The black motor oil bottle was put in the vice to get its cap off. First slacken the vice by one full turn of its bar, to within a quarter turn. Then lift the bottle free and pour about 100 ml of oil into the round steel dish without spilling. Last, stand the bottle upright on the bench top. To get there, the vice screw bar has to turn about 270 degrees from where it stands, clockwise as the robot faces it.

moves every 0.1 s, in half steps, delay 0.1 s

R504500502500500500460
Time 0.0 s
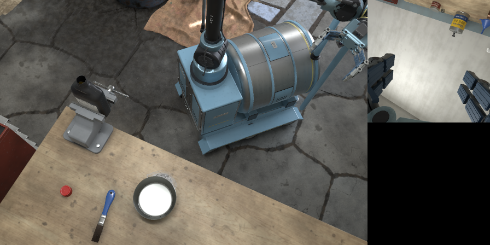C567 R610716390429508430571513430120

R491500500504496497460
R470504498508488493460
R438508498516478486460
R412512496522472480460
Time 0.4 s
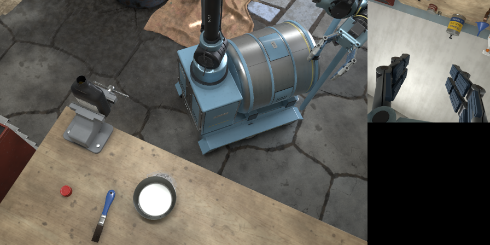C567 R606716389433513427575513435072

R394516497525470472460
R382518498525474464460
R379518504524480458500
R389518506518490460500
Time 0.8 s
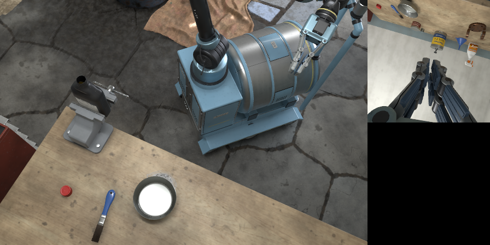C567 R583720388454539420588505452000

R402518506515498463500
R411516507512504463500
R419514508507510463500
R426514509504514466500
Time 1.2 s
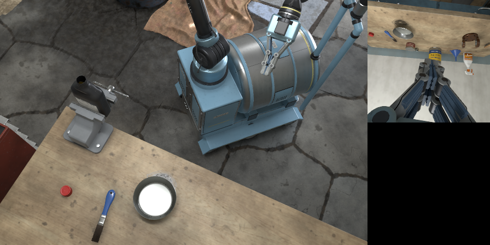C567 R562724389468558425587486453000

R428514508503516468500
R428516508501520467500
R430516509499522466500
R429516511497524467500
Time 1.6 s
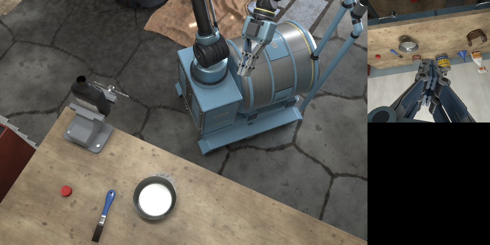C567 R547728390475566430575467442000

R429516511494526468500
R431518512492530467500
R433520513492532467500
R433522513490534468500
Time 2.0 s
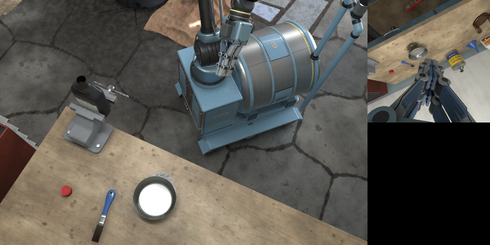C567 R531731392479569431552448432000

R430522514488536467500
R427524516486538466500
R424524517485540468500
R423528519483542467500
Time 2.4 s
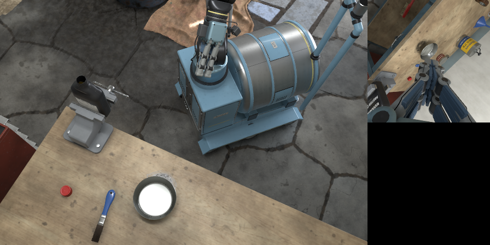C567 R515737395479568430519433428000

R420530520481544466500
R417532523479546467500
R415534526479548467500
R416538529477550466500
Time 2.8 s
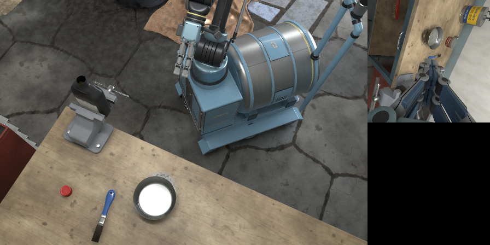C567 R498743400474564428480423439000

R415540531475548465500
R415542535475548465500
R416544538475546465500
R417546539473544466500
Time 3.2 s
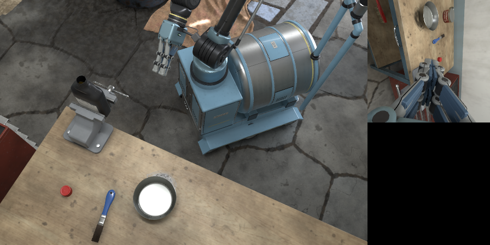C567 R480752406466559427444425465000

R419548540473542466500
R422548543473540466500
R423550546470536467500
R426552548467534468500
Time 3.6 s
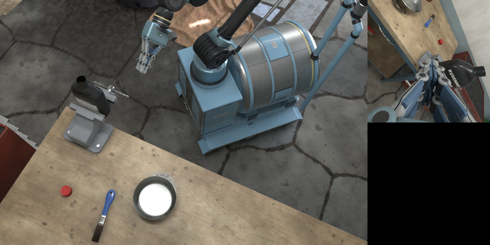C567 R463762415459553426421438499000

R427554550466530469500
R431554552464526470500
R434554554463522472500
R435558557461518476500
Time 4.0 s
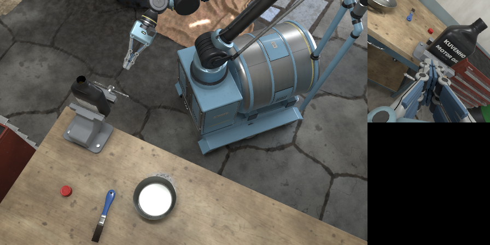C567 R447773425454543422413461530000

R433560560459514479500
R438560560458508481500
R450552553463502488500
R460544547468498493500
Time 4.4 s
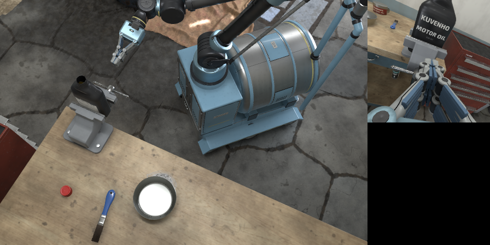C567 R434785437453525415412486545000

R465540543471496494500
R467536539473494495500
R472532533479492498500
R482522522485494499500
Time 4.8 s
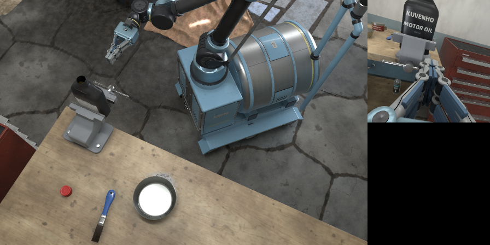C567 R427794446456507411410498544000

R491510509
hold
hold
hold
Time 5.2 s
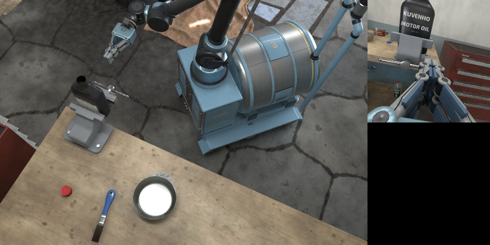C567 R425796448458503409409500542000

hold
hold
R504494502
hold
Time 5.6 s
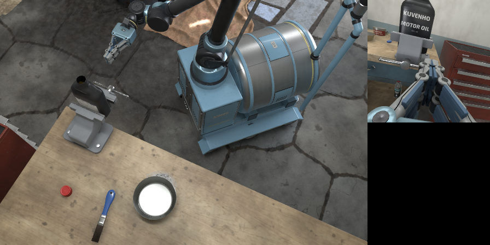C567 R425796447458504409409500542000

R504496502
hold
hold
R496498478
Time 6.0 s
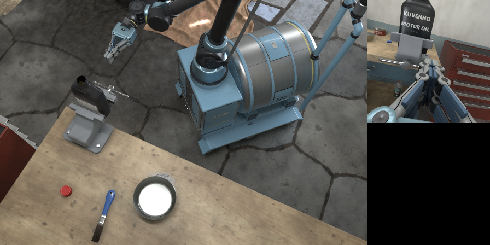C567 R425796447458504409409500542000

R491502453
R485504427
R484504418
R482502421
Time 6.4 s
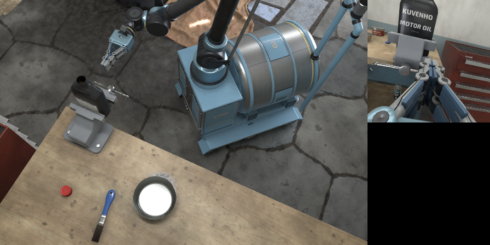C567 R422797437458503409409500542000

R482502435
R481506454
R481514472
R482528491
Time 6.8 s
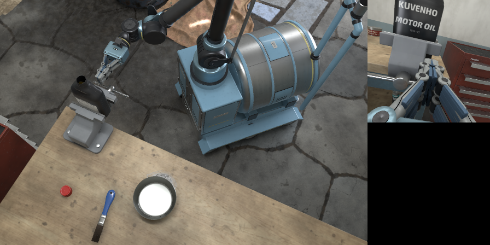C567 R418798424458503410409500542000

R486542502
R493560505
R504570502
R521570495
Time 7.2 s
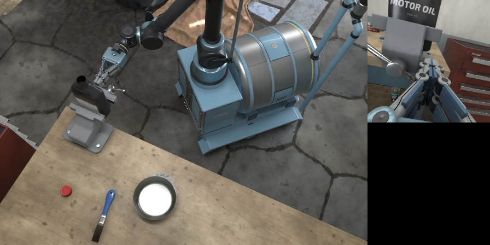C567 R415808424458503410409500542000

R536562487
R550550481
R559536476
R568518472
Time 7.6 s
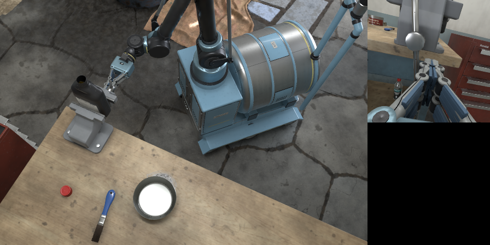C567 R423821421457503410410500543000

R572500469
R573480467
R568464472
R556446479
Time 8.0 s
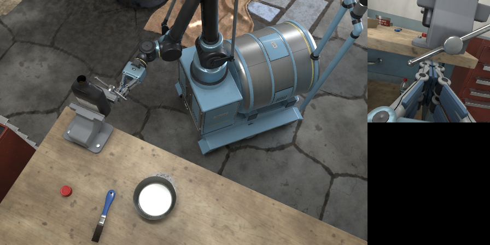C567 R436821415457503410410501543000

R543434486
R527426491
R510420498
R492418507
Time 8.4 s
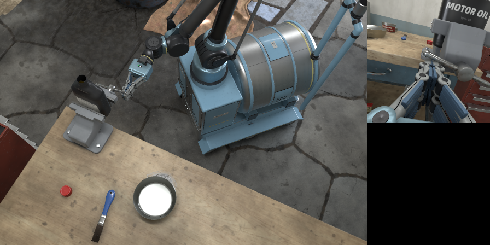C567 R443809412458504410409500542000

R477422515
R460436522499500502500
R449448526
R441466528
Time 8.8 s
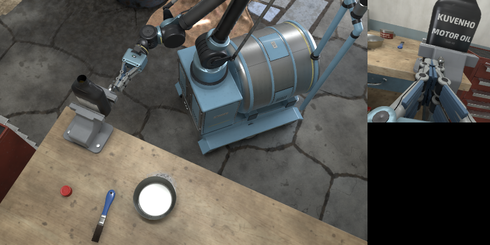C567 R437795415458505409409500542000

R443480527
R452494525
R460500522
R486502531
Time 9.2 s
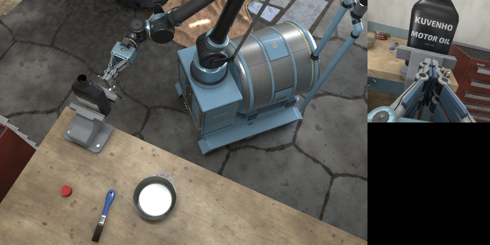C567 R426792420459504409409500542000

R512498542
R526496549
R527496545
R519498530
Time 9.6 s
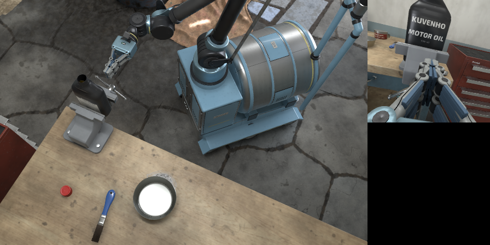C567 R428792429458504409409500542000

hold
hold
hold
R507492499504506497540
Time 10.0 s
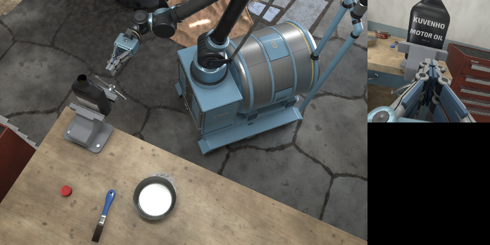C567 R429792431458504409409500542000

R511486497509512496540
R520478492513520491540
R521474490517526488540
R526470489517528488540
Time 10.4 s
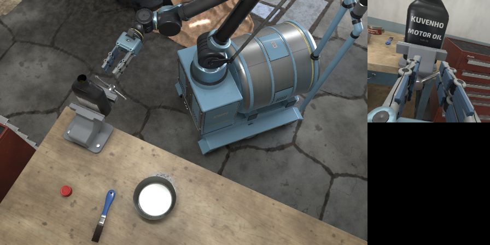C567 R431790430450512414414501551046

R525468486517530488540
R526468484516532486535
R526468484515530488500
R520472483511524492500
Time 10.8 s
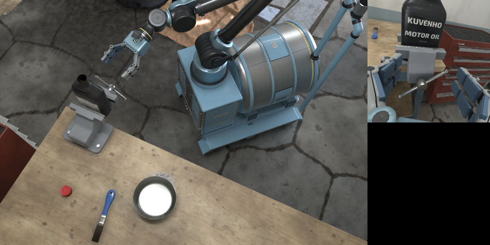C567 R436784427435528430427501568100

R515476483505518494500
R513480484504516493500
R514482485505514494500
R514482485505514494500
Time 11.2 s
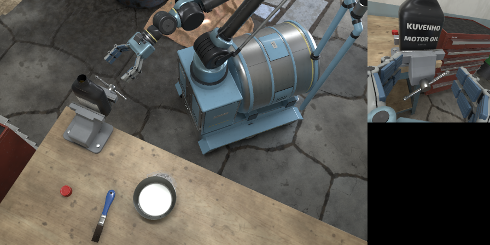C567 R438780423428535441437501577100

R515482483505516494500
R514482480504516493500
R514482478504518493500
R512480477504520493500
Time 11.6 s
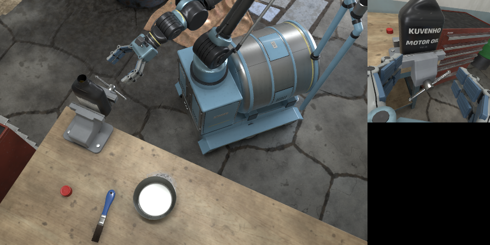C567 R441777420423541450446501584100

R512480477504520493500
R512480477504520493500
R514476469505526491500
R515470458505532489500
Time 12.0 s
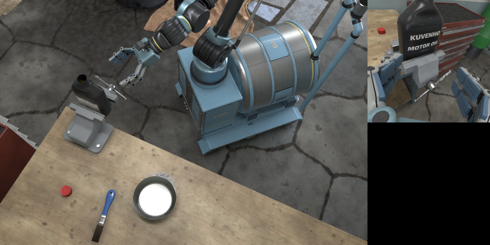C567 R442773415419546463459500591100

R516466447504538488500
R511464438504546488500
R509464430502552487500
R502466425501552489500
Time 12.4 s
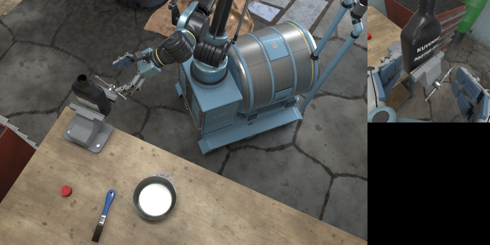C567 R444766404416553489487500599100

R494472428500552491500
R486480430501552494500
R481486432500552496500
R479492444501542498500
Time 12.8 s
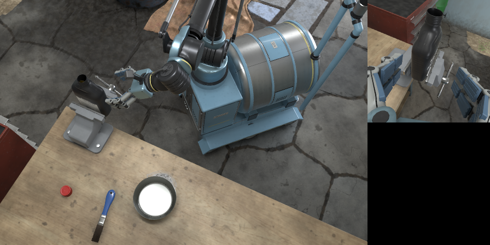C567 R443760389420557520524500597100

R483496462501530498500
R491498482500516500500
hold
hold
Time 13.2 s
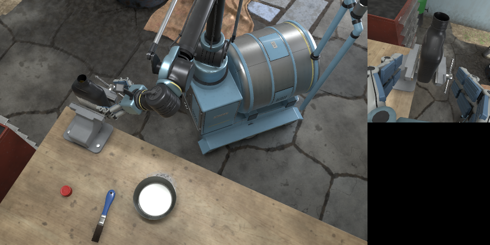C567 R440759382425557534542500591100

hold
R489506508
R474516516
R452528525
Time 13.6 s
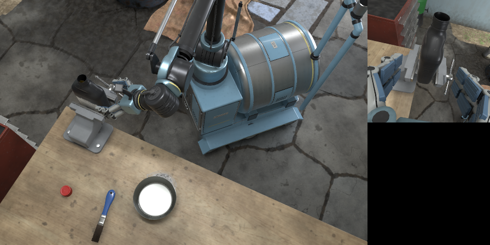C567 R438760383425557534542500591100

R437538531
R430544536
R435542534
R445534528501500498500
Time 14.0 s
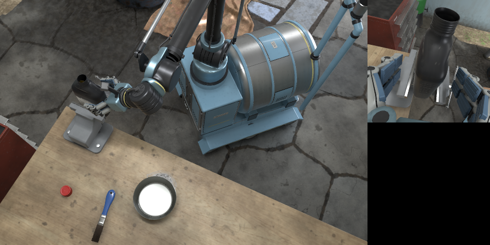C567 R425769390425557534542500591100

R460526522
R475518514500500500500
R485512508
hold
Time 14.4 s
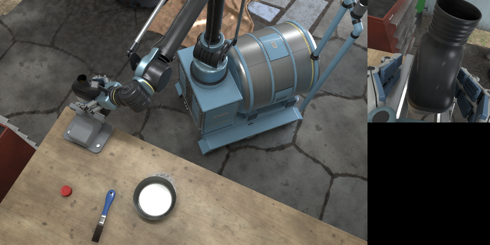C567 R416775393426558535542500591100

hold
hold
R502498501500500500460
R502498501500500500460
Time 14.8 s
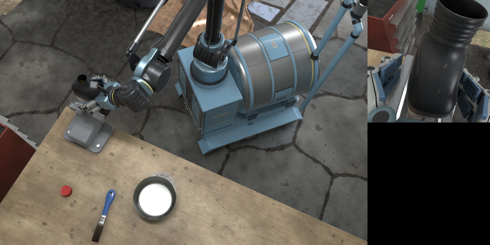C567 R416775394426558535542500591100

R502498501500500500460
R504496500500500500460
R504496500500500500460
R503496499500500500490
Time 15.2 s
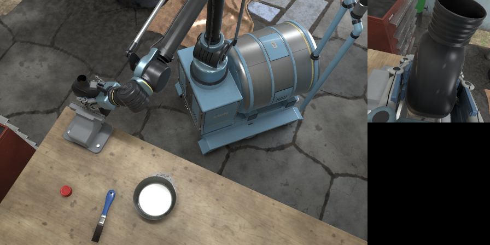C567 R416775394426558535542500591055

R503492499500500500490
R502484501500500500490
R504464502
R504442502
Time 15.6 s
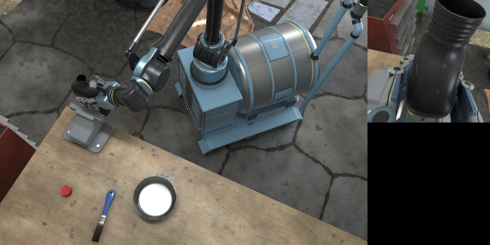C567 R416774394426558535542499591055

R505420498499500502500
R504410500
R504418500
R504438502
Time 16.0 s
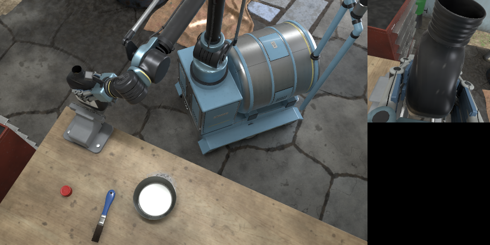C567 R416758394426558534542500591055

R503460499
hold
hold
hold
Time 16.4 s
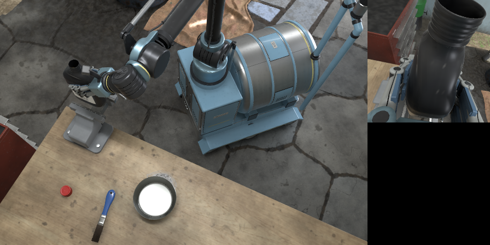C567 R416752393426558534542500591055

hold
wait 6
R512494490500496500500
R520494479500490500500
R535494457502482501500
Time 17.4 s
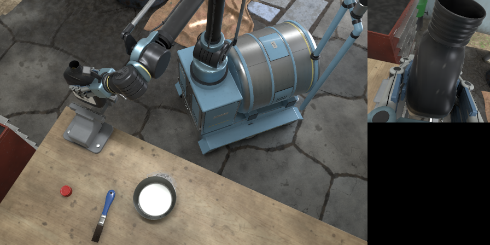C567 R417753392425558533540500591055

R550496438502474501500
R565498416499466502500
R572502407497460501500
R576506399500456500500
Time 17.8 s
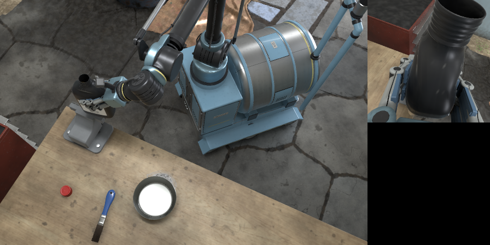C567 R427753378420557518522500598055

R576512399503456499500
R573516405503456499500
R567520413504458500500
R558520426508462502500
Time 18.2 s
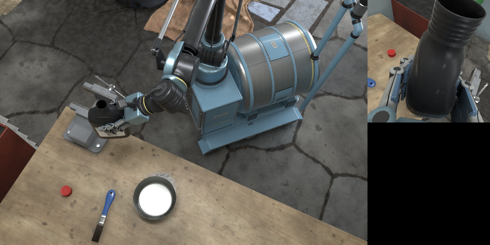C567 R441757358418557494491498600055

R550520438513464502500
R542520449516464504500
R535520457520466506500
R532520460521468506500
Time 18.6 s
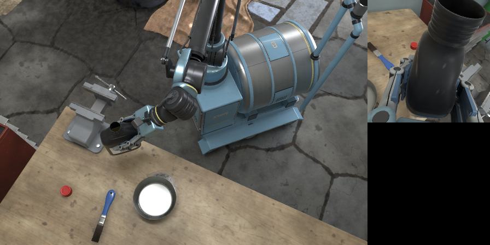C567 R450762346421557479466488593055

R532520463521468506500
R532522463521470506500
R532524464522472509500
R532530463526474511500
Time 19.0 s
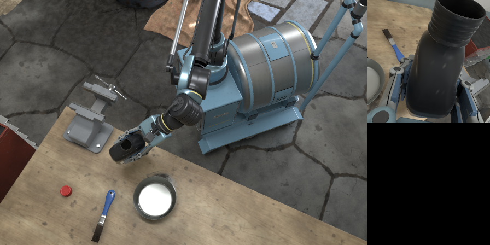C567 R456768338424557471448472581055

R532532463526476511500
R530530464525480508500
R526526471521484508500
R522518480515488505500
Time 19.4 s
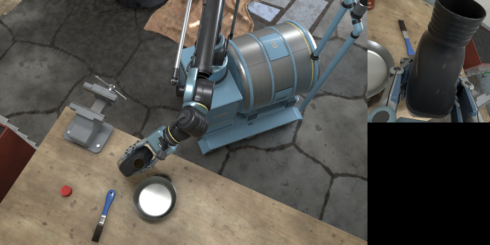C567 R461775330424557469439455565055

R514510489509492505500
R509500496505496503500
hold
hold
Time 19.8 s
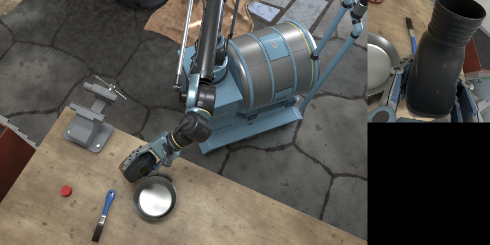C567 R463778327424557468437450559055

hold
R498496504505498503500
R490498506511494505500
R484500510516488508500
R480502512521484508500
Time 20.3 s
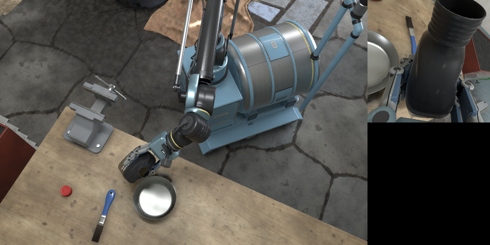C567 R462778328424557469437447556055

R482504513524482510500
R484506510526482511500
R485506508525482513500
R484506505526482511500
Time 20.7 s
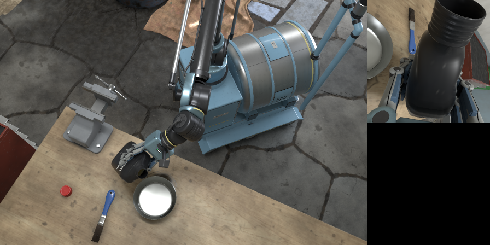C567 R458780330424558469435435538055

R487506504526480511500
R486506502526480511500
R486506502525482513500
R484506501527482514500
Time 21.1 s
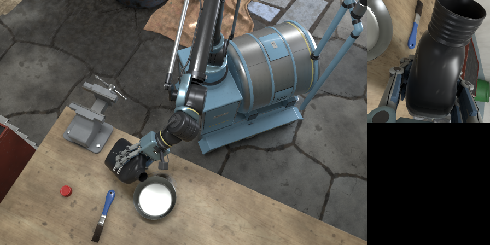C567 R454783330425558468436425516055

R487504498528482512500
R488504496526480511500
R489504495526480511500
R488504494525482513500
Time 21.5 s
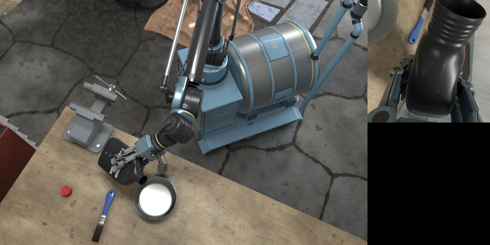C567 R450785330425558469441419493055

R488504492523484512500
R493504492520484510500
R495502493518486509500
R496500494516488508500
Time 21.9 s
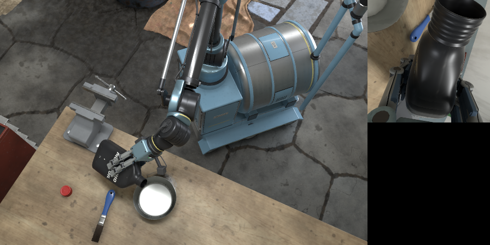C567 R447787328424558469449418473055

R497498496512492506500
R499498497509494505500
hold
hold
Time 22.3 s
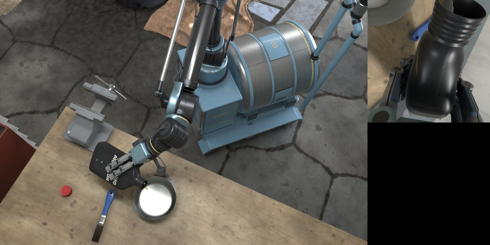C567 R446788327424558469454420462055

hold
hold
hold
hold
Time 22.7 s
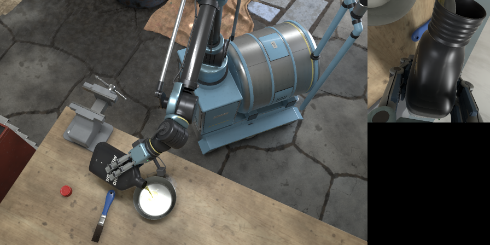C567 R445789326425558469454420461055

hold
hold
hold
hold
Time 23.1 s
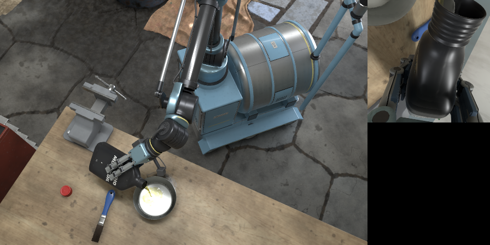C567 R445789326425558469454420462055

hold
hold
hold
hold
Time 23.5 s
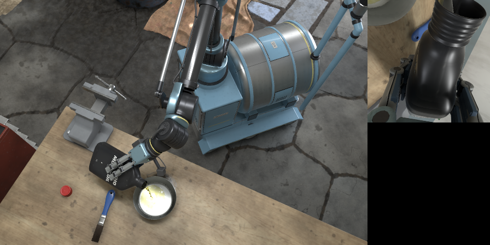C567 R445789326425558469454420462055

hold
hold
hold
hold
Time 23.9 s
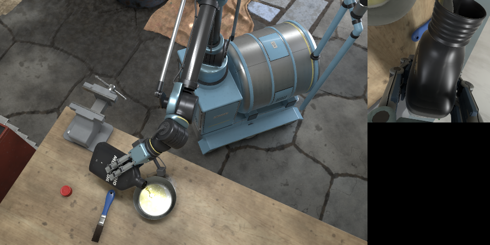C567 R445789326425558469454420462055

hold
hold
hold
R503494499503498504500
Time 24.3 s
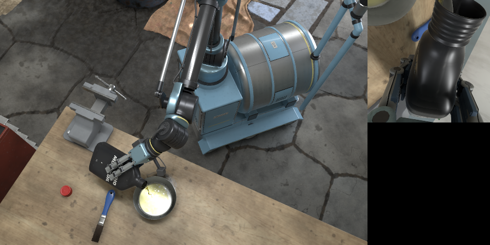C567 R445789326425558469454420462055

R501496498506496505500
R500498496508494506500
R502496496506494505500
R503494499
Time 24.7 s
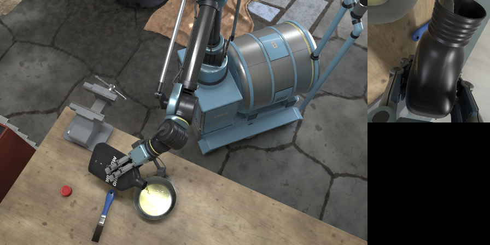C567 R445789326424557469457420458055

R504494502
R502494501501500503500
hold
hold
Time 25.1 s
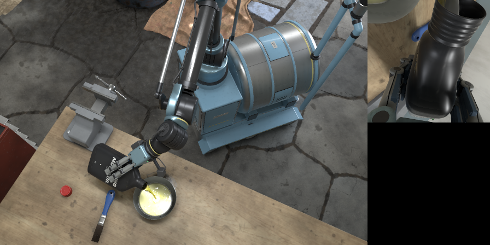C567 R445789325424557469459420456055

hold
hold
hold
hold
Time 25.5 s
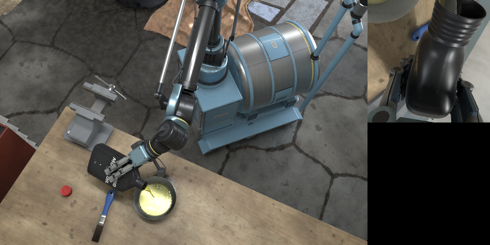C567 R445789325424557469459420456055

hold
hold
hold
hold
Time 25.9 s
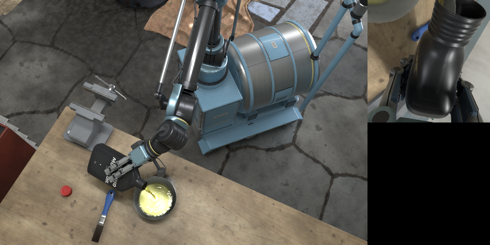C567 R445789325424557469459420456055

hold
hold
hold
hold
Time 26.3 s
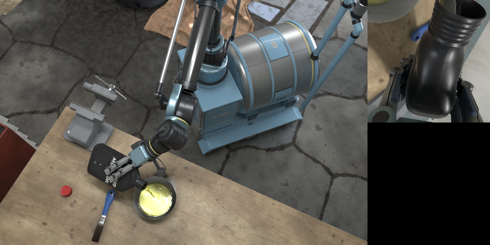C567 R445789325424557469459420456055

R508492506494506499500
R512488511485512495500
R519482516474520489500
R524480519465526485500
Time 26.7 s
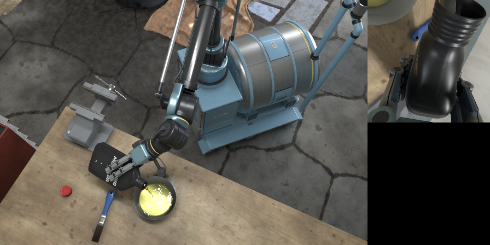C567 R446788326424557469455419462055

R528478519461530485500
R528476516460530486500
R523474512460530486500
R520472513459532484500
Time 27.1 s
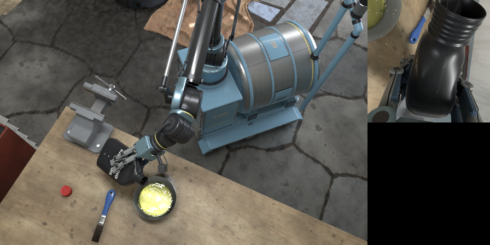C567 R450785330424558469441420495055

R514470516459532484500
R509468518458532485500
R506472519456534484500
R506478519457534483500
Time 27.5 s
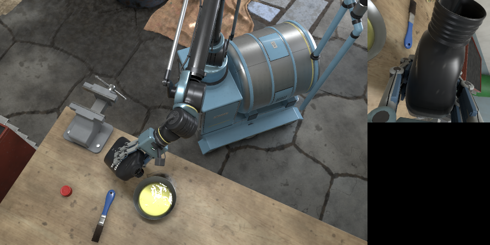C567 R453780333424557469435432533055

R506486519457532483500
R505490521459532484500
R507498522459534484500
R507504517457534483500
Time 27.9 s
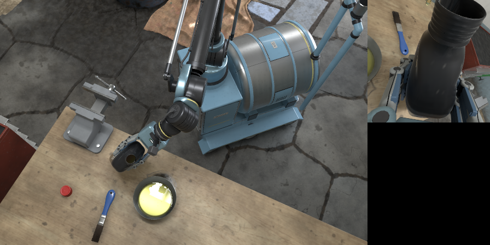C567 R453778336425557468439456566055

R506512514457534483500
R504518513459532484500
R505530512469526486500
R505538507478518491500
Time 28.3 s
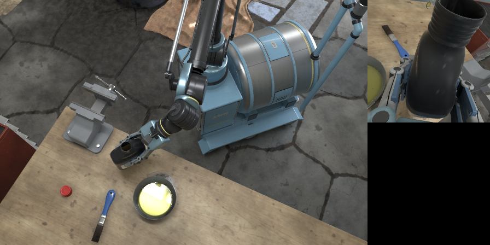C567 R454781339424557469454488588055

R504534505489510495500
R505520503495504497500
R505506503
hold
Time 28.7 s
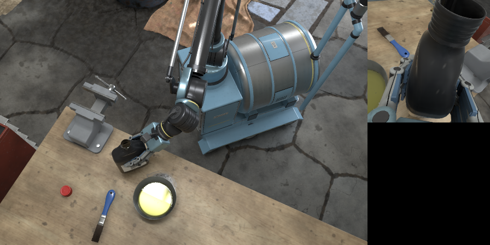C567 R454788340424557469462499592055

hold
hold
R502500501
R503504499
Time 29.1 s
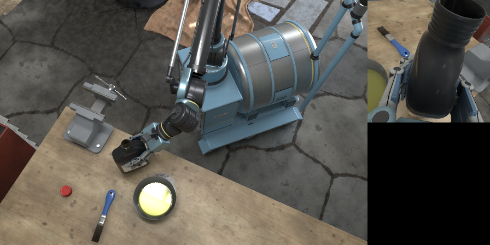C567 R454789341424558469462500592055

R504506500
R505506503
R504506502
R504494502
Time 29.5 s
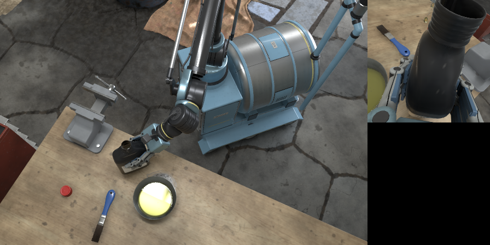C567 R454791340424557469462500592055

hold
hold
hold
hold
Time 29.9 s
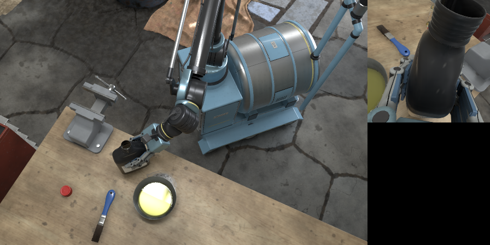C567 R454791340424558469462500592055

hold
R502498501500500500535
hold
hold
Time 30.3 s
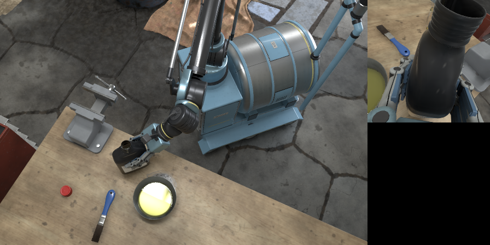C567 R454791340424558469462500592056

hold
hold
hold
R506496501500500500530
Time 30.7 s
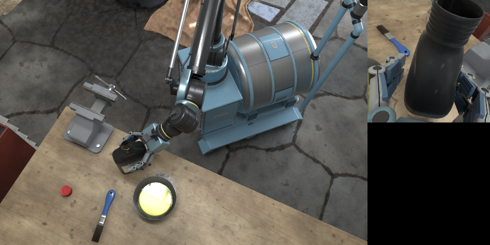C567 R454791340424558469462500592090

R517488506
R532476512
R550462521
R567448527
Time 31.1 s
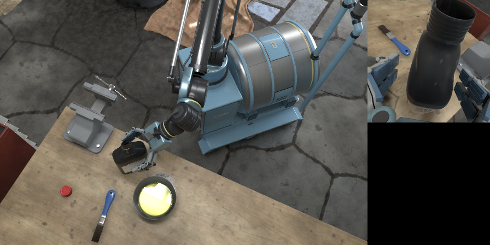C567 R457788342424558469462500592118

R582438533
R588434534
R584438534
R572446530
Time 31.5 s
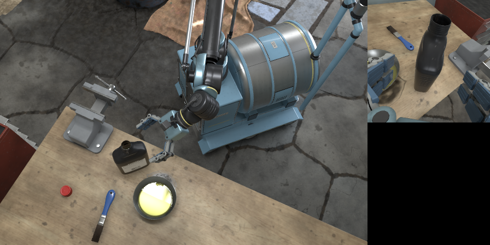C567 R472777348424558469462500592120

R554460521
R538472513
R520486506
hold
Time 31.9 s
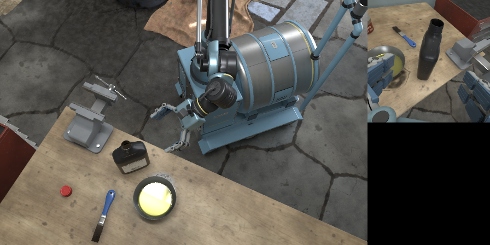C567 R483768353424558469462500592120

R502498501
hold
hold
hold
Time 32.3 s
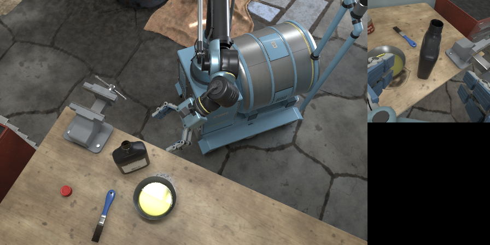C567 R484767353424558469462500592120

hold
hold
hold
hold
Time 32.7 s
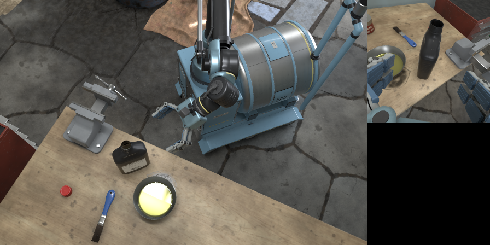C567 R484767353424558469462500592120

hold
hold
hold
hold
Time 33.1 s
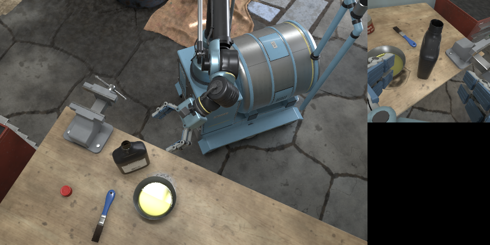C567 R484767353424558469462500592120

hold
hold
hold
hold
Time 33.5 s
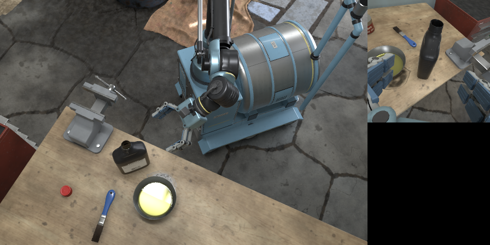C567 R484767353424558469462500592120

done
